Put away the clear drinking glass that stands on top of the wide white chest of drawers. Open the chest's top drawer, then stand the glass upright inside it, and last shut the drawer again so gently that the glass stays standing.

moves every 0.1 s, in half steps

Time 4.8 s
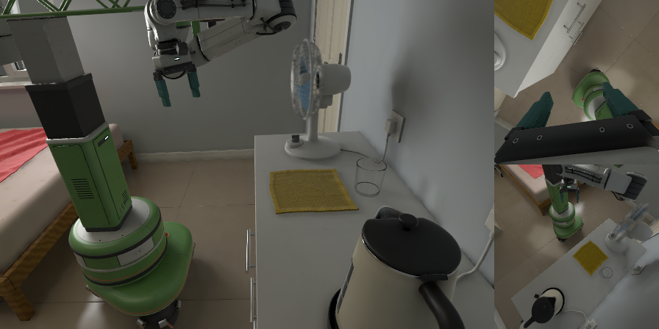C529 R447561460510599493430502428094e520506489

hold
hold
R497502497500496500500
R496504490501490503500
R492508484501484503500e498504480
R490512478500478504500e496510472
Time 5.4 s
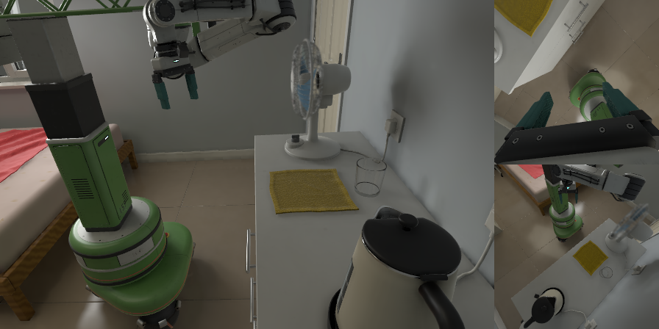C529 R446562458509599495437502423094e520506487

R488518471502472505500e493508469
R486522466502466505500e491508464
R484528461503460503500e487508453
R482534456504454502500e485506448
R483542452504450502500e481510447
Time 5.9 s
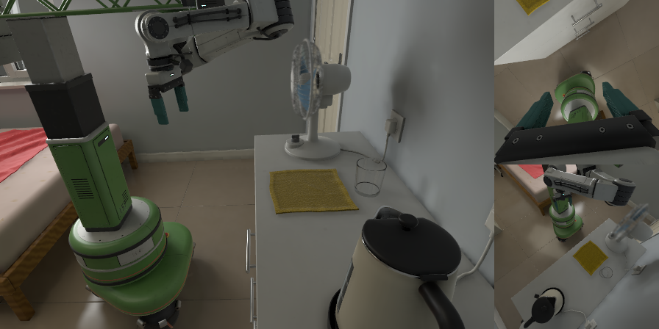C529 R442570447506600501468503405094e517508476

R481550451503446499500e482512445
R484556450503442497500
R487562449502440494500
R490570450502438490500
R491576453499436487500e463512437
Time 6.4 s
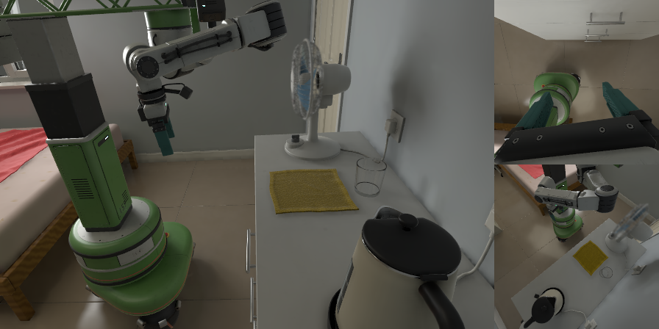C529 R438587434510599508523505403094e510512460

R498582454495434485500e459506442
R505584457494436482500e458512444
R511584459491438479500e456512445
R515582463488440478500e452510448
R521580465486444477500e454512450
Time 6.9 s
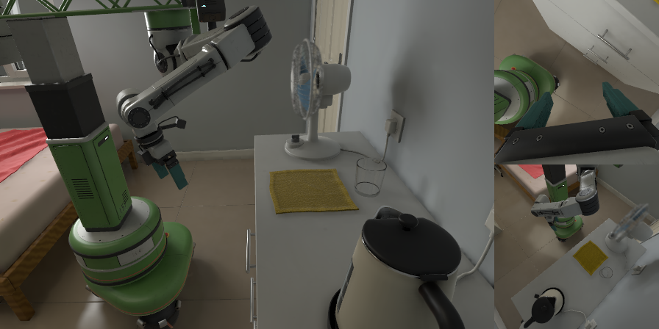C529 R440609423523597509572489431094e498515444

R527576466484446476500e455514453
R531572467482450475500e453512457
R535564469480456476500e454508464
R538556470477462477500e459508468
R538546472478466480500e461504473
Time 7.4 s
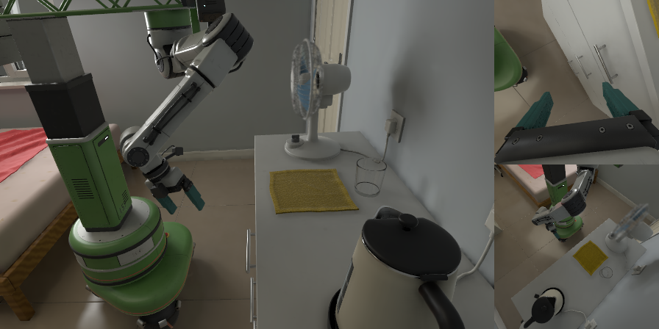C529 R450627415540591505588463470094e486519434

R534540475479470483500e464502476
R532532476480476485500e467504480
R528524479481480488500e475506483
R522520483485484489500e479502487
R518514488488490493500e482502490
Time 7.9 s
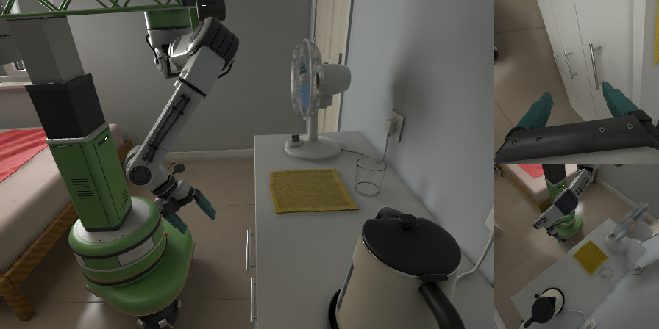C529 R457635409550587500586450494094e478520428

R512506492493494495500e489500495
R507502494497496497500
hold
hold
hold
R508506501500500500460e519514506
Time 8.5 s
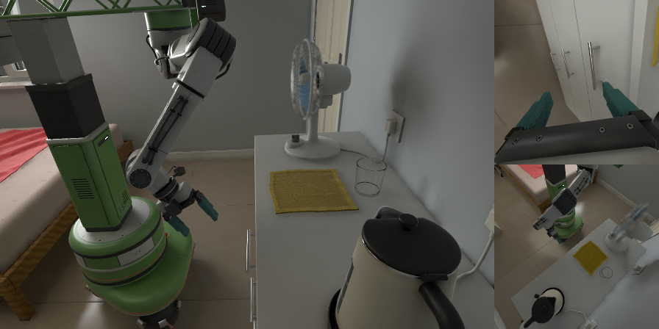C529 R458635408552586499586448498094e476520428

R519512501500500500460e536528513
R530518502500500500460e542534518
R533522499e544536520
R537522500500500500460e548538526
R535522499500500500460e547540528
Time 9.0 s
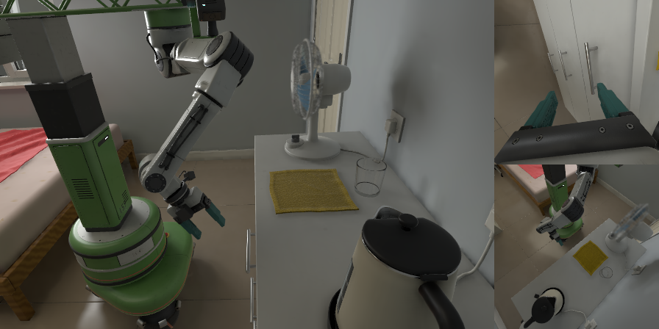C529 R466640408552586499586448498071e487529432

R535522499500500500460e544538529
R535522499498500499468
R534524501e538540529
R535522499e540544534
R537522500e532530528
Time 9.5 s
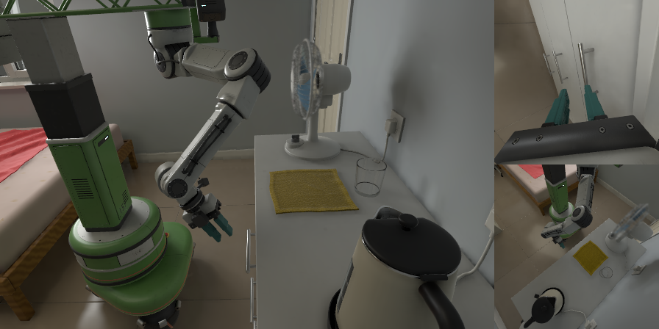C529 R475646408552586499586448498030e497540440

R533522499e526528526
R532524500e527532529
R532526500e520530524
R531528498e513522516
R533532499
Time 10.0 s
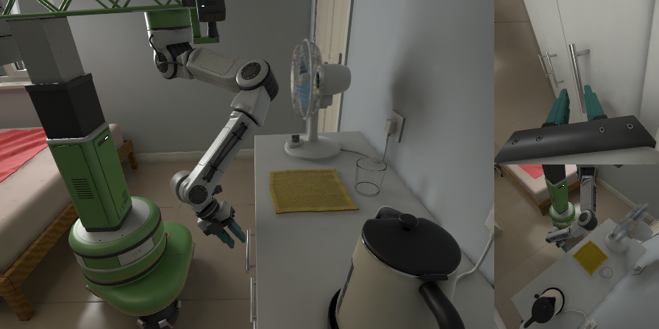C529 R484653408552586499586448498030e503547446

R532538500e513532521
R530538502e515540526
R523534501e510538522
R516526498e504520510
R509514499e502508505
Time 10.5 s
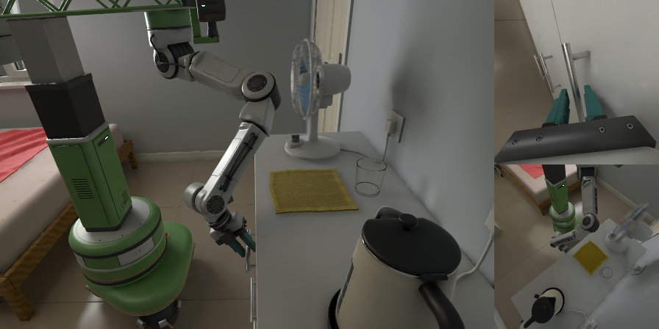C529 R491662408552586499586448498030e505556450

R502504501
hold
R500498500500500500470
hold
R501500498
hold
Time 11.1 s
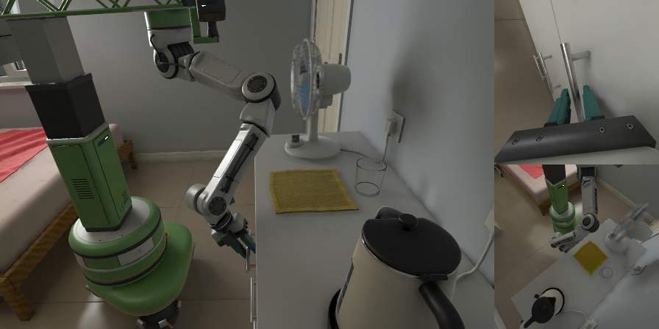C529 R492663408552586499586448498021e505556451

R500500500
hold
hold
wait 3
R485500500
R467500501
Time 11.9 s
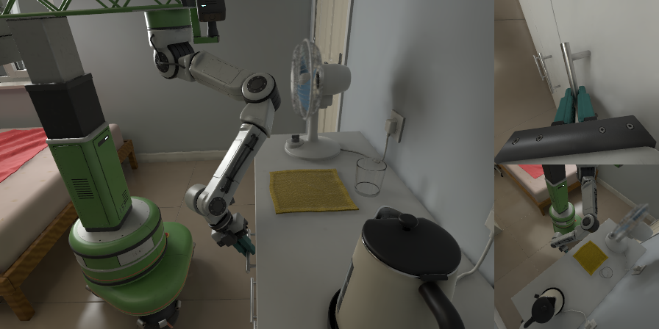C529 R492663408552585499585448498012e505556451

R436500502
R408500503e464514466
R384500503e453518457
R379500504e449522457
R382500503e444524457
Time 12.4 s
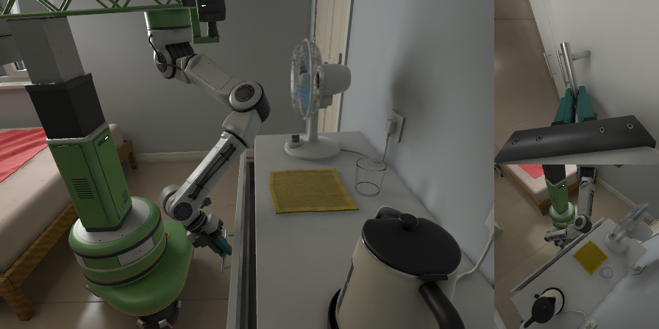C529 R471663408553585499585447498012e495561442

R384500503e439526459
R382500503e434524460
R382500503e431526463
R382500503e428528465
R384500503e424526468
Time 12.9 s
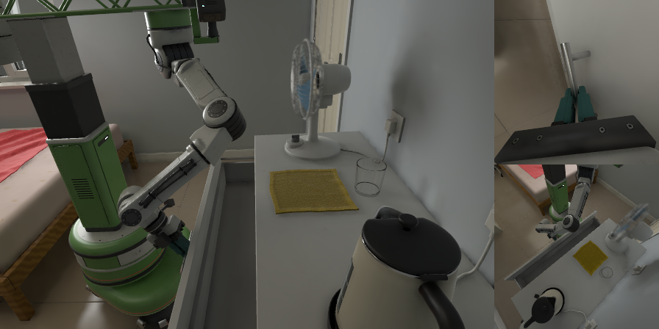C529 R443663409553585499585447498012e477567432

R393500503e426522474
R405500504e435518479
R429500503
R452500502
R475500503
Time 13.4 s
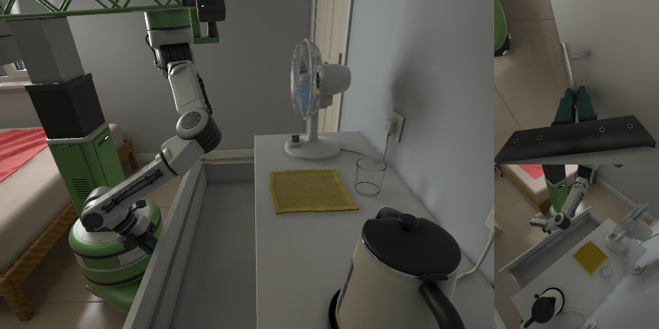C529 R423663409553585499585447498012e462572427

R488500502
hold
hold
R495500502498500504518
hold
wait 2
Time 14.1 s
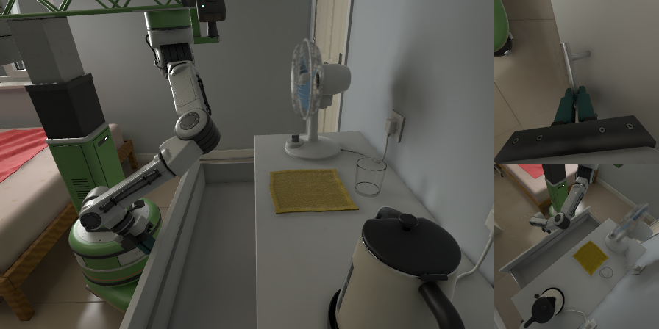C529 R422663409552585499585448498012e462572427

R496500500499500502500
hold
hold
hold
R498494499
R493484501
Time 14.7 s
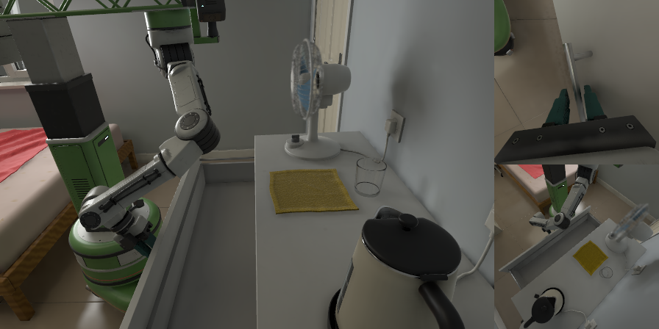C529 R422663409551586499586449498030e462572427

R482474501
R474462500
R465458501500502500540e478480486
R458462502500500500540e469482485
R459470500500500500540
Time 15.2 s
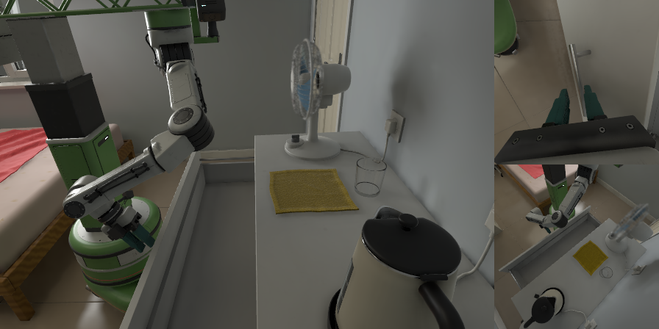C529 R414654410551586498586449498030e458568424

R470480500500500500540
R482488501500500500540
R493496501500500500540
R500500500500500500540
R500500500500500500537
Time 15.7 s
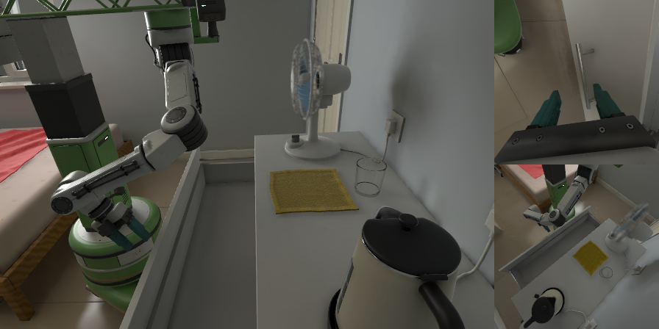C529 R410651410551586498586449498066e454567423

R500500500
hold
hold
hold
hold
R500494500
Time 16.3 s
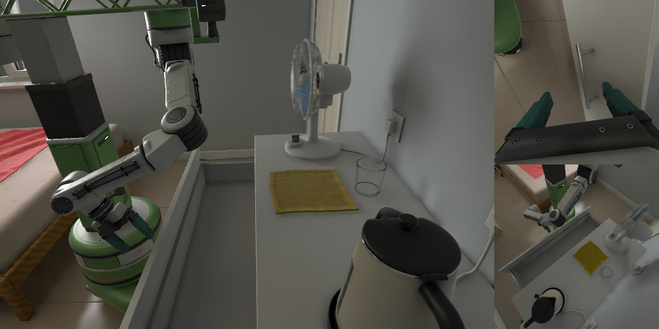C529 R410651410551586498586449498094e454567423

R500484500e498484499
R500474500e496470498
R500464500e496462498
R500458500e500460500
R500448500e503454499
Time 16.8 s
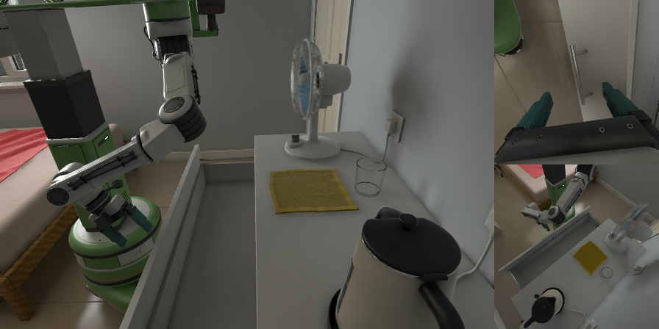C529 R410643410551586498586449498094e454560423

R500452500e500456500
R500454500e500458500
R500456500e498458499
R500460500e498460499
R500460500e498462499
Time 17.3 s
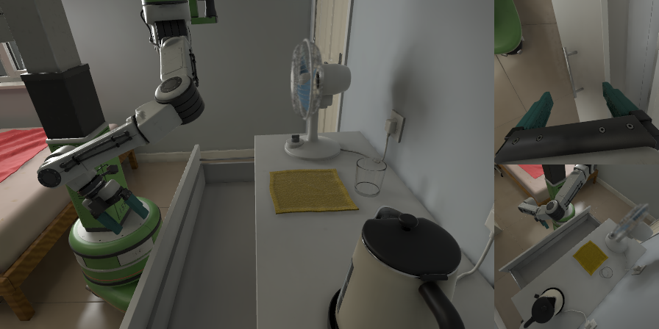C529 R410631410551586498586449498094e455548423

R500464500e497464501
R500458500e500460500
R499460502e498460499
R499462502e498462499
R500464500e497464501
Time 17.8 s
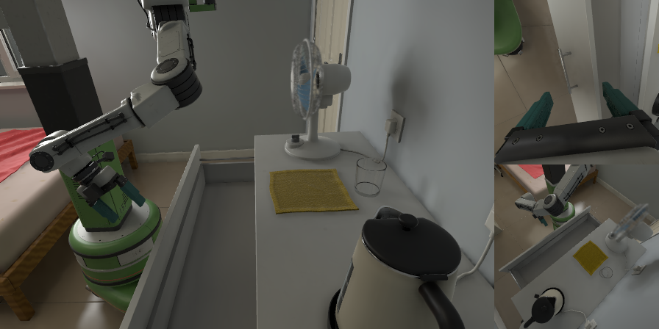C529 R409620410551586498586449498094e455537423

R500456500e500458500
R500458500e500458500
R500460500e500460500
R500460500e500462500
R500460500e500462500
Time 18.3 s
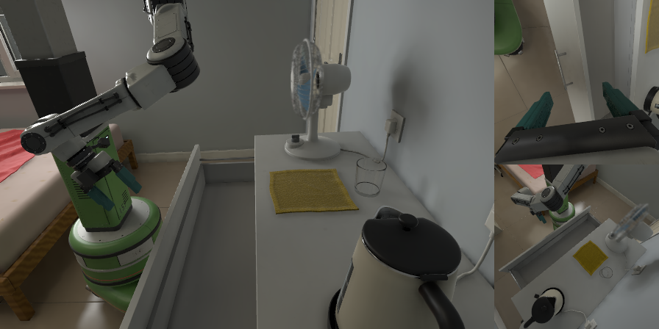C529 R410610410551586498586449498094e455527423

R500460500e500462500
R500462500e500462500
R500464500e498464499
R500466500e497466501
R500468500e497464501
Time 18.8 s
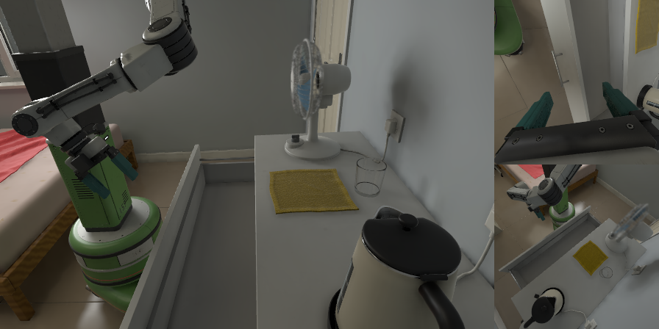C529 R410600410551586498586449498094e455517423

R500472500e496466500
R500482500e497478501
hold
hold
hold
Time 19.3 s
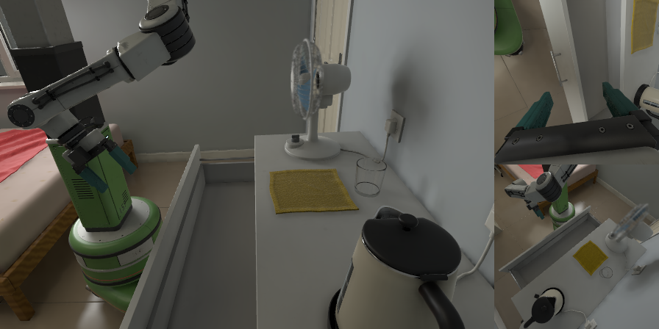C529 R410596410551586498586449498094e454512423

hold
hold
hold
R508500497500496500500
R522504488498490499500
R542508476494482500500e528494505
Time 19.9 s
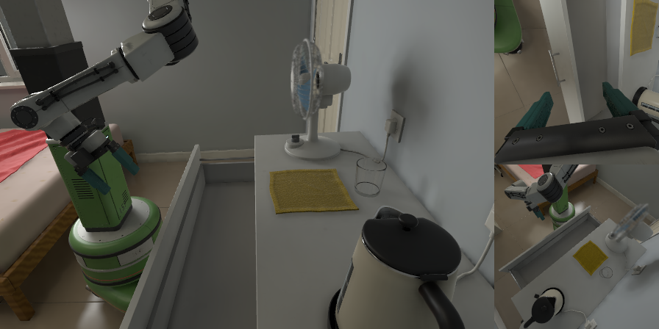C529 R413597408552586500586449503094e456512423

R564510466488472502500e543488507
R590512455485462500500e559486514
R617516449483452499500e570486520
R643518449478446500500e581488529
R666516455477440499500e590484538
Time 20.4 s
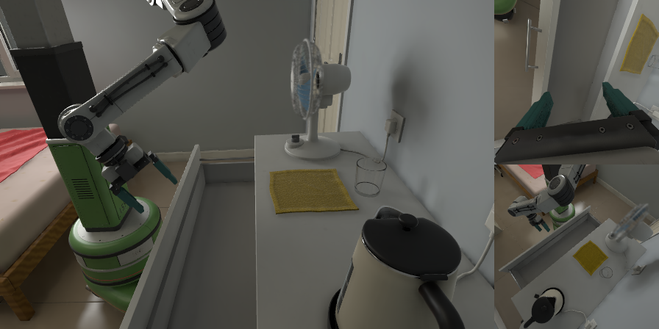C529 R443601395550586507576452545094e472509428

R688514464474436496500e594482546
R706510473470434494500e596482555
R722508493469432491500e595480563
R733502513470432490500e592478571
R735496533470434488500e586480575
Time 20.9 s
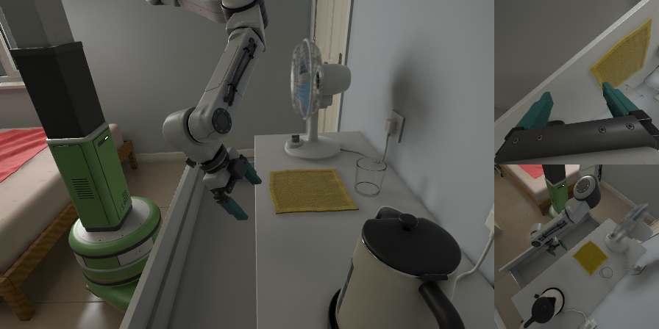C529 R500603393549586515529468590094e497504443

R729492554469436485500e578480578
R717486571472440484500e569480579
R698482581475446483500e558482574
R676480587477452482500e549484575
R648478586481460483500e539486566
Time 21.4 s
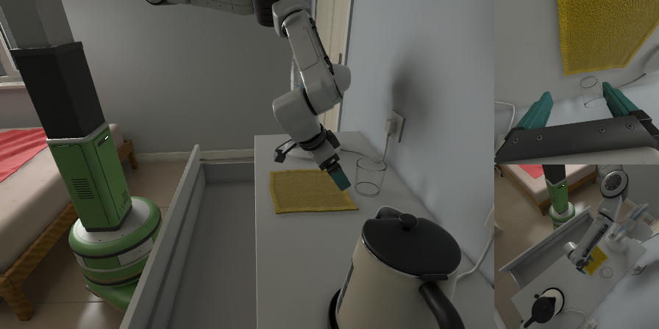C529 R554599413552583521477490597094e514500463

R619482578484468487500e531488556
R589484563489476491500e522488542
R558488544492484492500
R528492520
R507498505
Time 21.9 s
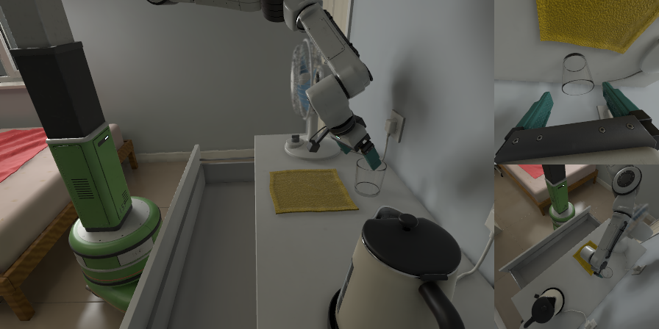C529 R571596425554581523461500592094e519498473

hold
hold
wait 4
R504508502
R511518505e498526506
R521534511e495546507
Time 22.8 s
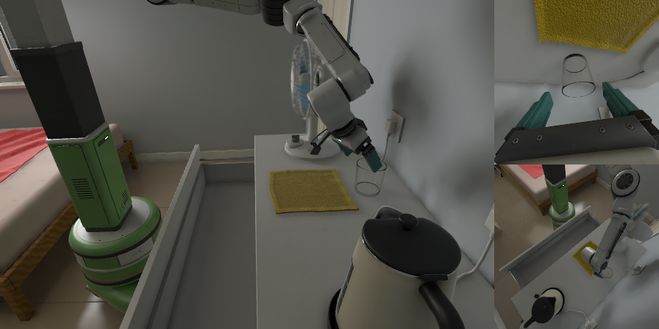C529 R573599425554581523461500592094e519500473

R532546518500498500500e488550502
R536552517
R535552515
R531548513
R528540512
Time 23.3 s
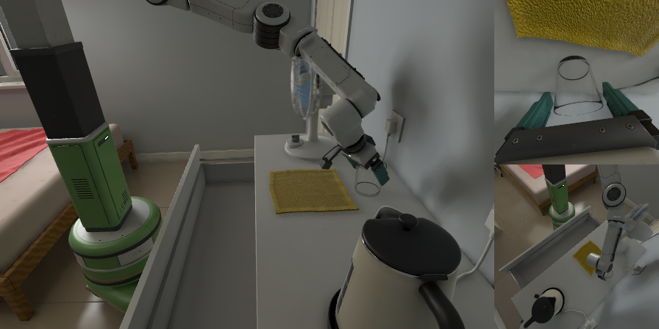C529 R582613429554581524460500592094e514514471

R520528508
R513520505
R507510503
R502504501
hold
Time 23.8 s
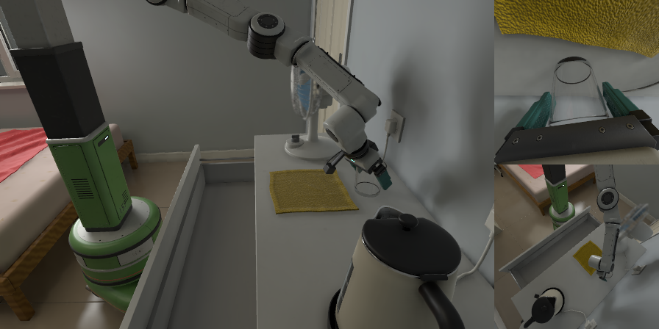C529 R584616430554581523461500592094e510520468

R500498500500500500460
R500500500500500500460
R500500500500500500460
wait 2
R500498500500500500460
R500498500500500500490
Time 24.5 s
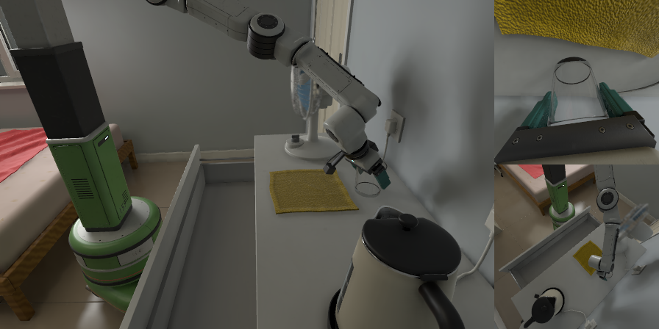C529 R585617430554581523461500592083e510520468

R500498500500500500490
R500498500500500500490
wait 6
R501498503
hold
hold
hold
R498484499
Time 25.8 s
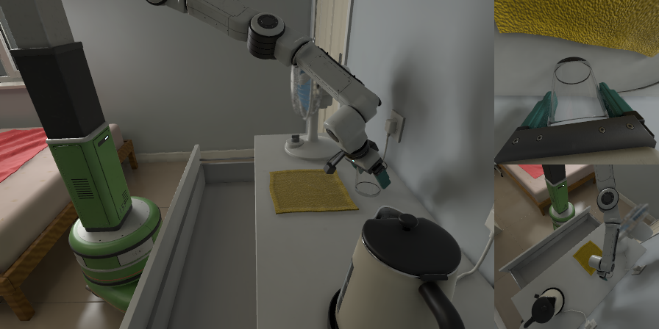C529 R585616431554581523461500592083e510520468

R494468498
R483452495500504500500
R463450489500510500500e541432537
R433464483500520500500e536440543
R405484478500528500500e527460539
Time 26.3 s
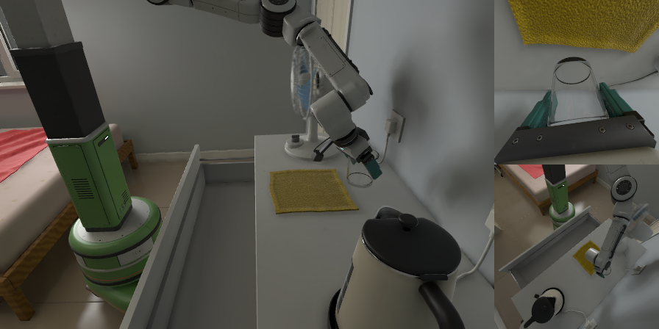C529 R574607428556581517471500596083e519507477

R392496472500532500500e517472527
R390498472500532500500e510474508
R390500472500532500500e504476495
R390500472502532501500e499482487
R389500471501532503500e496486479
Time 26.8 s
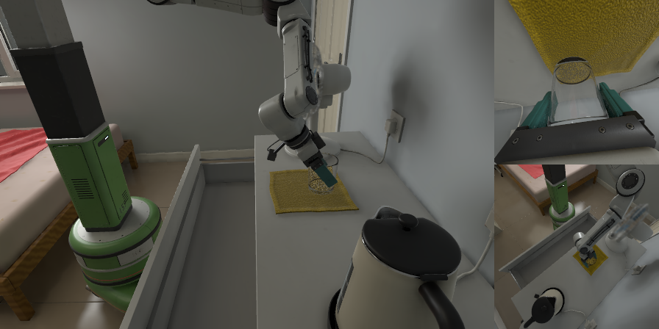C529 R545607421559581500501500600083e521501479

R390500473500532500500e493490475
R388502473500532500500e490496472
R388500473500532500500e487500469
R390500473500532500500e483504463
R390500472500532500500e480506459
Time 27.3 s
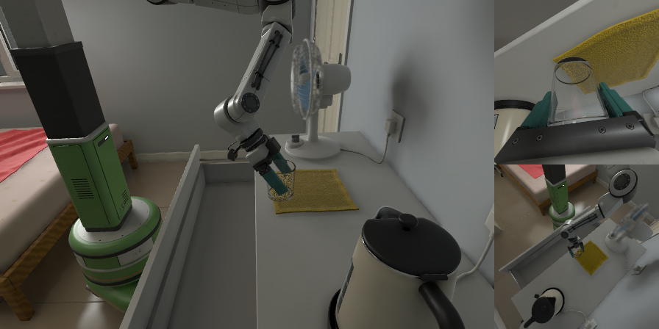C529 R516607414556581482530500595083e518500471

R389500471502532501500e477508456
R388500473502532501500e474510454
R388502473499532502500e470512453
R392506474499530502500e466516451
R413526479500524500500e465530459
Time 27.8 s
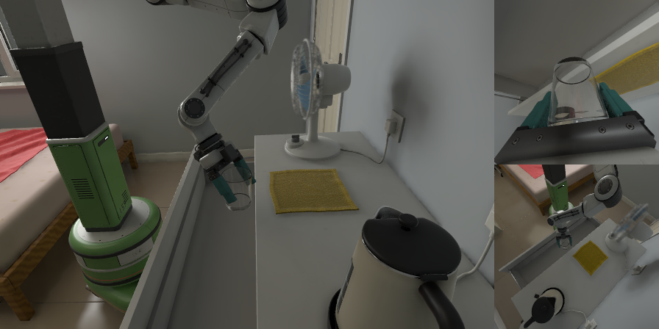C529 R487609407548581467556500583083e511503459

R441542486500516500500e467540471
R472544495500508500500e478536486
R489534500e487526495
R498518499
hold
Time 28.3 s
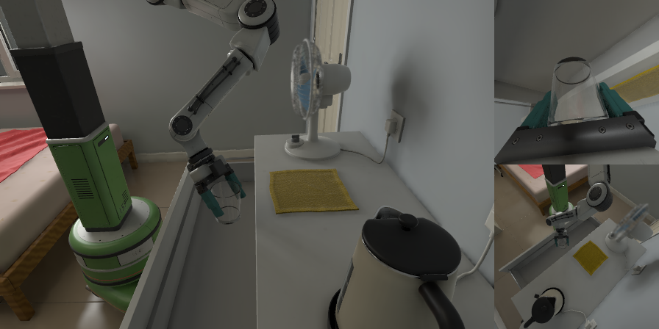C529 R481618405547581465560500580083e505511455

R500498500
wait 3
R500510500
R500524500
R497546501
R498564499e486562522
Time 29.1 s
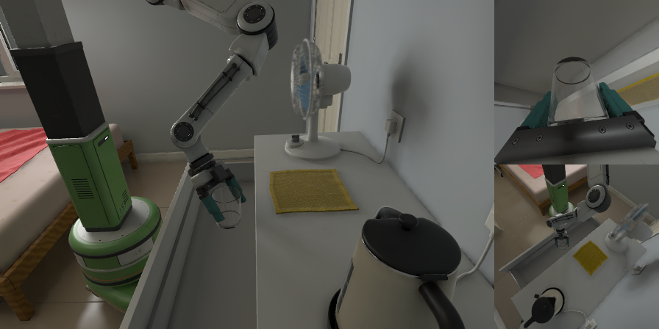C529 R481623405547581465560500580083e504515456

R499580502e477572523
R501586503e469568513
R497590501e460562503
R497590501e459570515
R500588500e456574527
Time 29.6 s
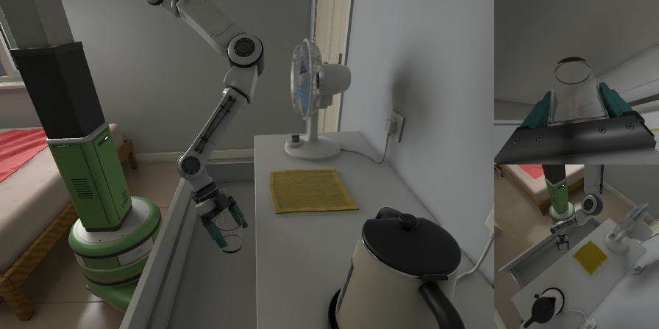C529 R481647405547581465560500580083e495534460

R499586502e450566520
R499574502e450550505
R498558499e457538499
R500540500e468526500
R500526500e477518499
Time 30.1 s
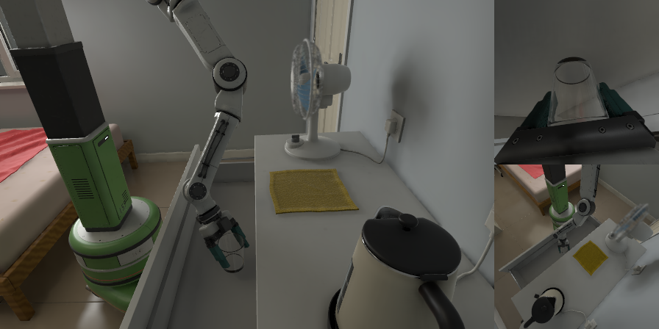C529 R481665405547581465560500580083e483547462

R500520500e481514499
R497518501e483512499
hold
R499504502
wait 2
R499506502500500500511
hold
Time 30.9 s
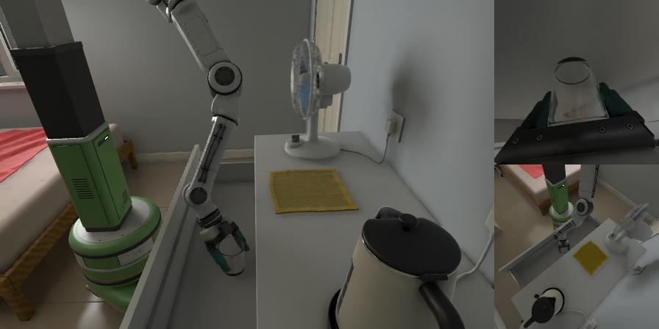C529 R481668405547581465560500580083e480549462

hold
hold
hold
hold
R500492500
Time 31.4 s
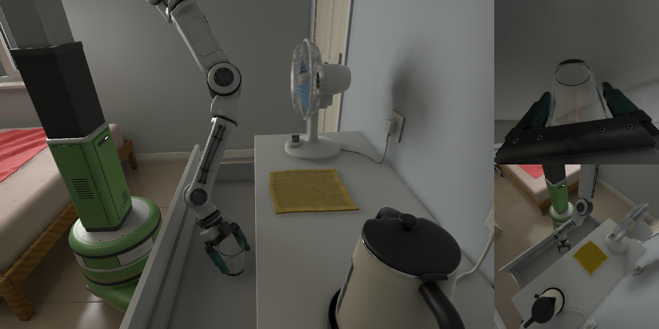C529 R481669405547581465560500580094e479550462

R500480500
R501462498
R501442498e548464498
R498430499500498500500e553454498
R499422502499494502500e550454499
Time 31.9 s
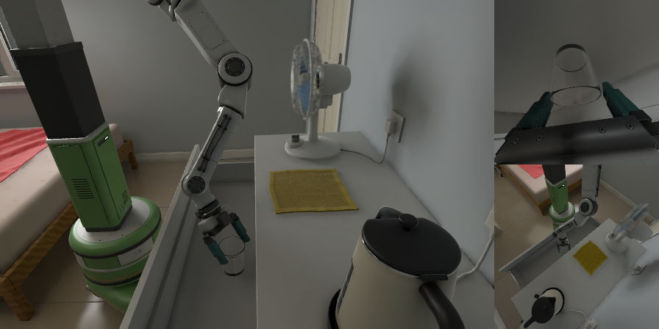C529 R481657405547581465560500580094e489543462

R497414503501488503500e548452500
R495406502503480503500e545452501
R482402501502474505500e534458497
R464406502501470507500e519468491
R438424502501470507500e495488481
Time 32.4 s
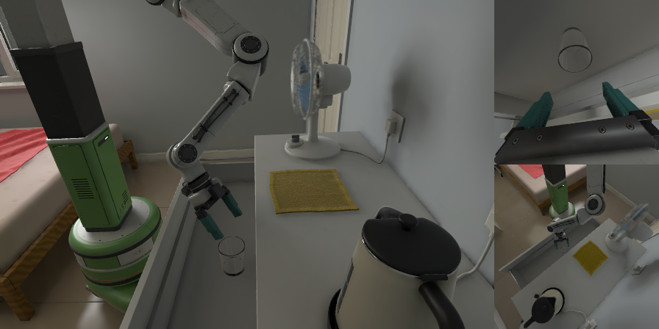C529 R477633406549583475544501590094e499531462

R415448501502470505500e468510472
R400468500502472505500e447526465
R394484499502474505500e437534463
R394492499502476505500e430536464
R392494500502476505500e426534465
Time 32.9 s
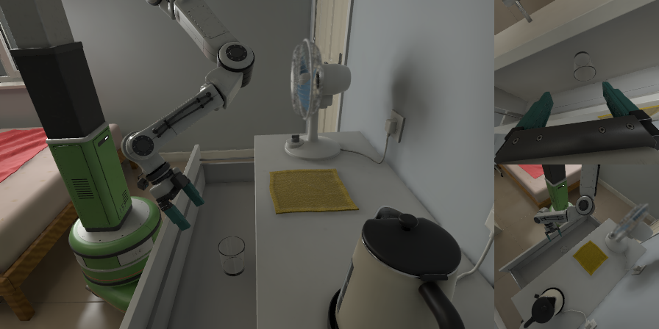C529 R452625406549586489520501598094e486537453

R400494501502476505500e428528470
R411494500502480505500e435524475
R431496499501486503500e448516480
R452498500499490502500
R473498502499494502500
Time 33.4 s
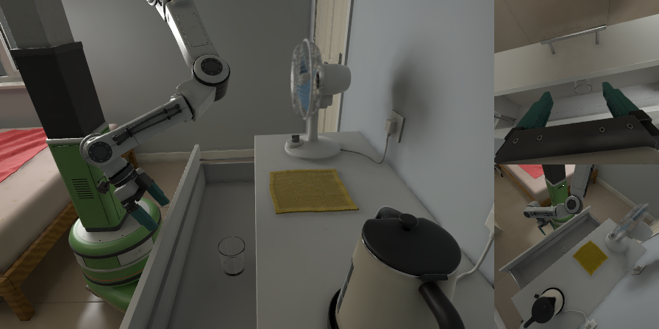C529 R431623407547588498504500600094e471543447

R489498500
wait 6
R500500500
hold
hold
R488504502
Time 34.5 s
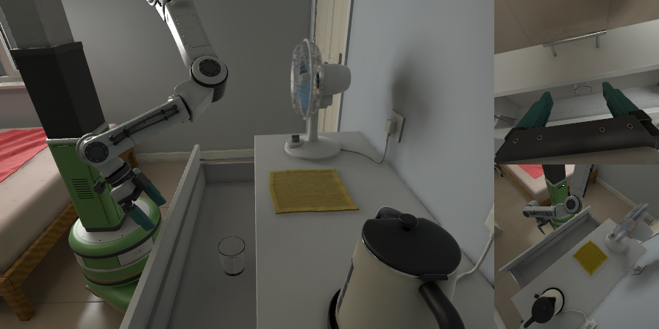C529 R429623407547588498503500600094e470543447

R474512500
R459528500
R452544502
R464562502e446518495
R484574502500500500500
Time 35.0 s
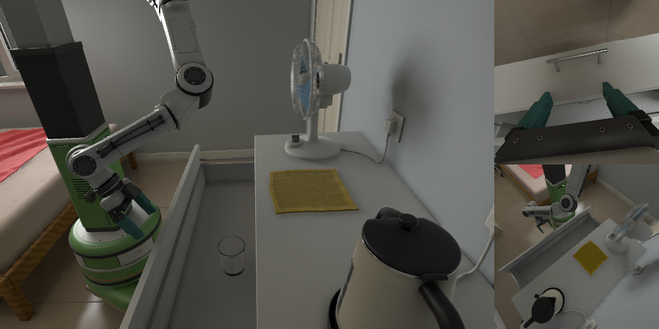C529 R420633407547588499503500600094e459547446

R507568499
R522556500
R535534499
R544518499
R551506497500500500500e534496508
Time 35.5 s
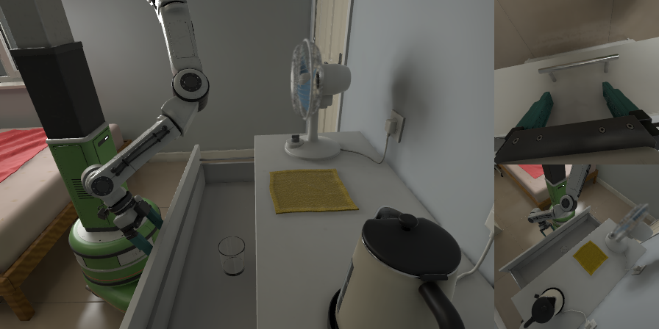C529 R427645407547588499503500600094e457551449

R556502500501500498500e538492507
R581502499500500494500e545492512
R592502497499500493500e550492514
R595502496499500491500e550490516
R594502498e548490516
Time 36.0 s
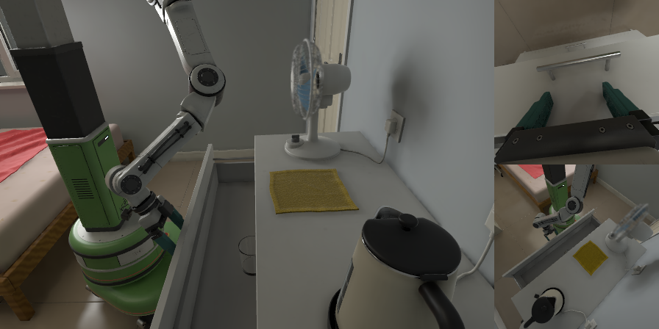C529 R444646406549587498503500600094e469549452

R594502498500500494500e545488517
R596502499501500492500e541488515
R596502499501500492500e539488516
R596502499500500494500e539488516
R594500498499500493500e537486515
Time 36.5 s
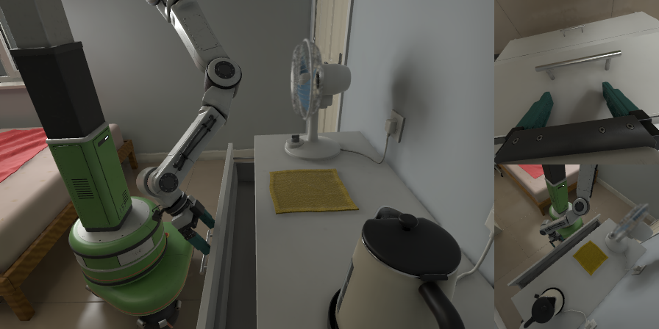C529 R465646406553585499503500600094e479546457

R594500498499500491500e533488514
R594500498e531488515
R594500498500500494500e527488513
R583500498500500494500e520488508
R568500498500500494500
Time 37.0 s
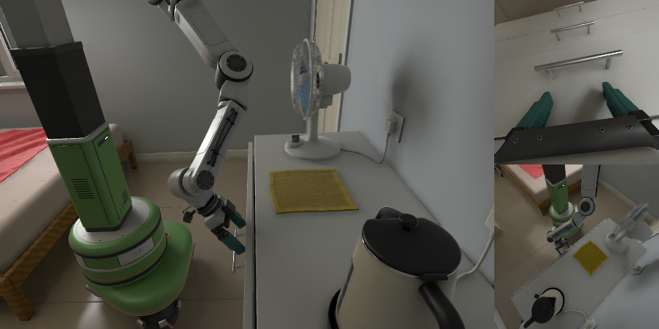C529 R489646405557582499503500600094e487543460

R548500498
R535498499
R529498499
R524498499
hold
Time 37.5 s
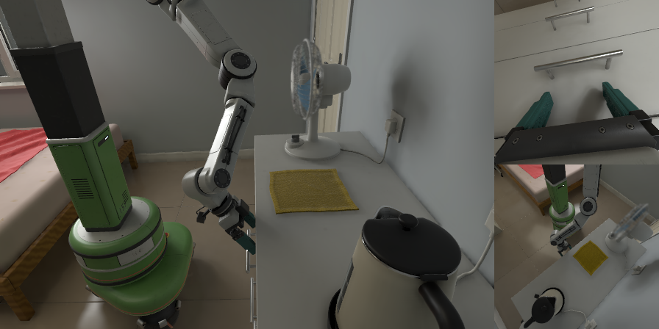C529 R497646405558582499503500600094e489542462

R518498499
hold
hold
R507494499
R496488500
R474478500e503492493
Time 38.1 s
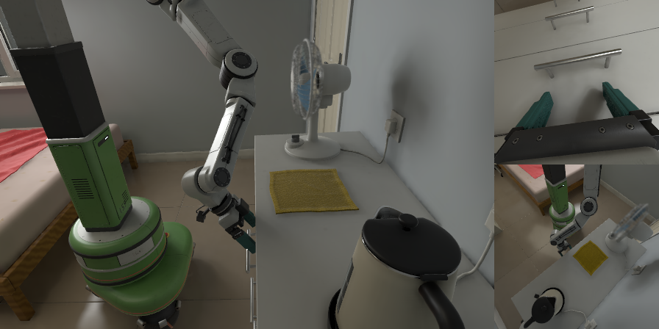C529 R496645405558581499502500600094e489542462

R451472499e501490487
R433466500e495492485
R426464501e491494485
R430466501e489496485
R443472502e490498487
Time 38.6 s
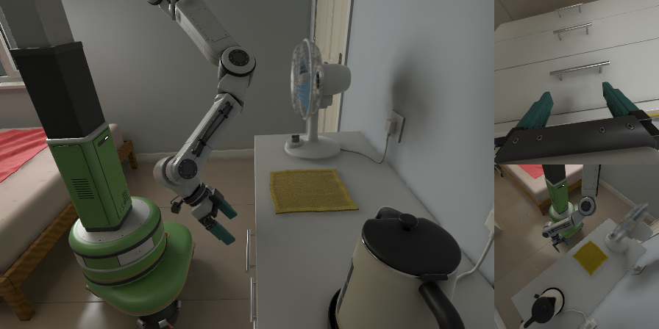C529 R479636405559581499503500600094e488540458

R458478502e491500490
R474486500e494500493
R487494499e495500496
R496498500e499500497
hold
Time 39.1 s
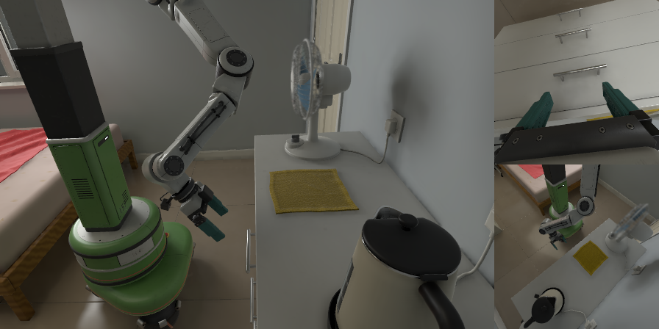C529 R474634406559581499502500600094e487539457

hold
hold
hold
hold
hold
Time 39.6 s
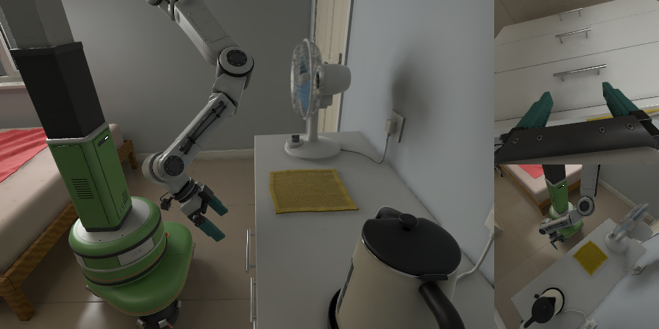C529 R474634406559581499503500600094e487540457

hold
hold
hold
hold
hold
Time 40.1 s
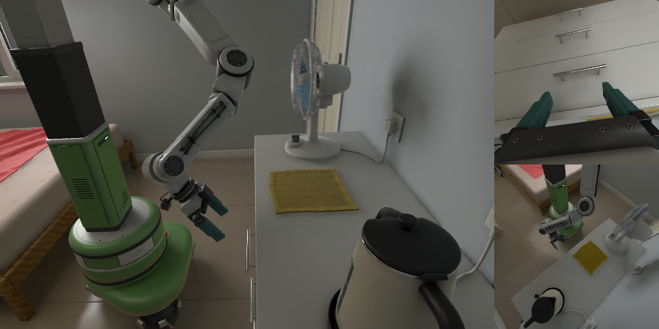C529 R474634406559581499503500600094e487540457

done
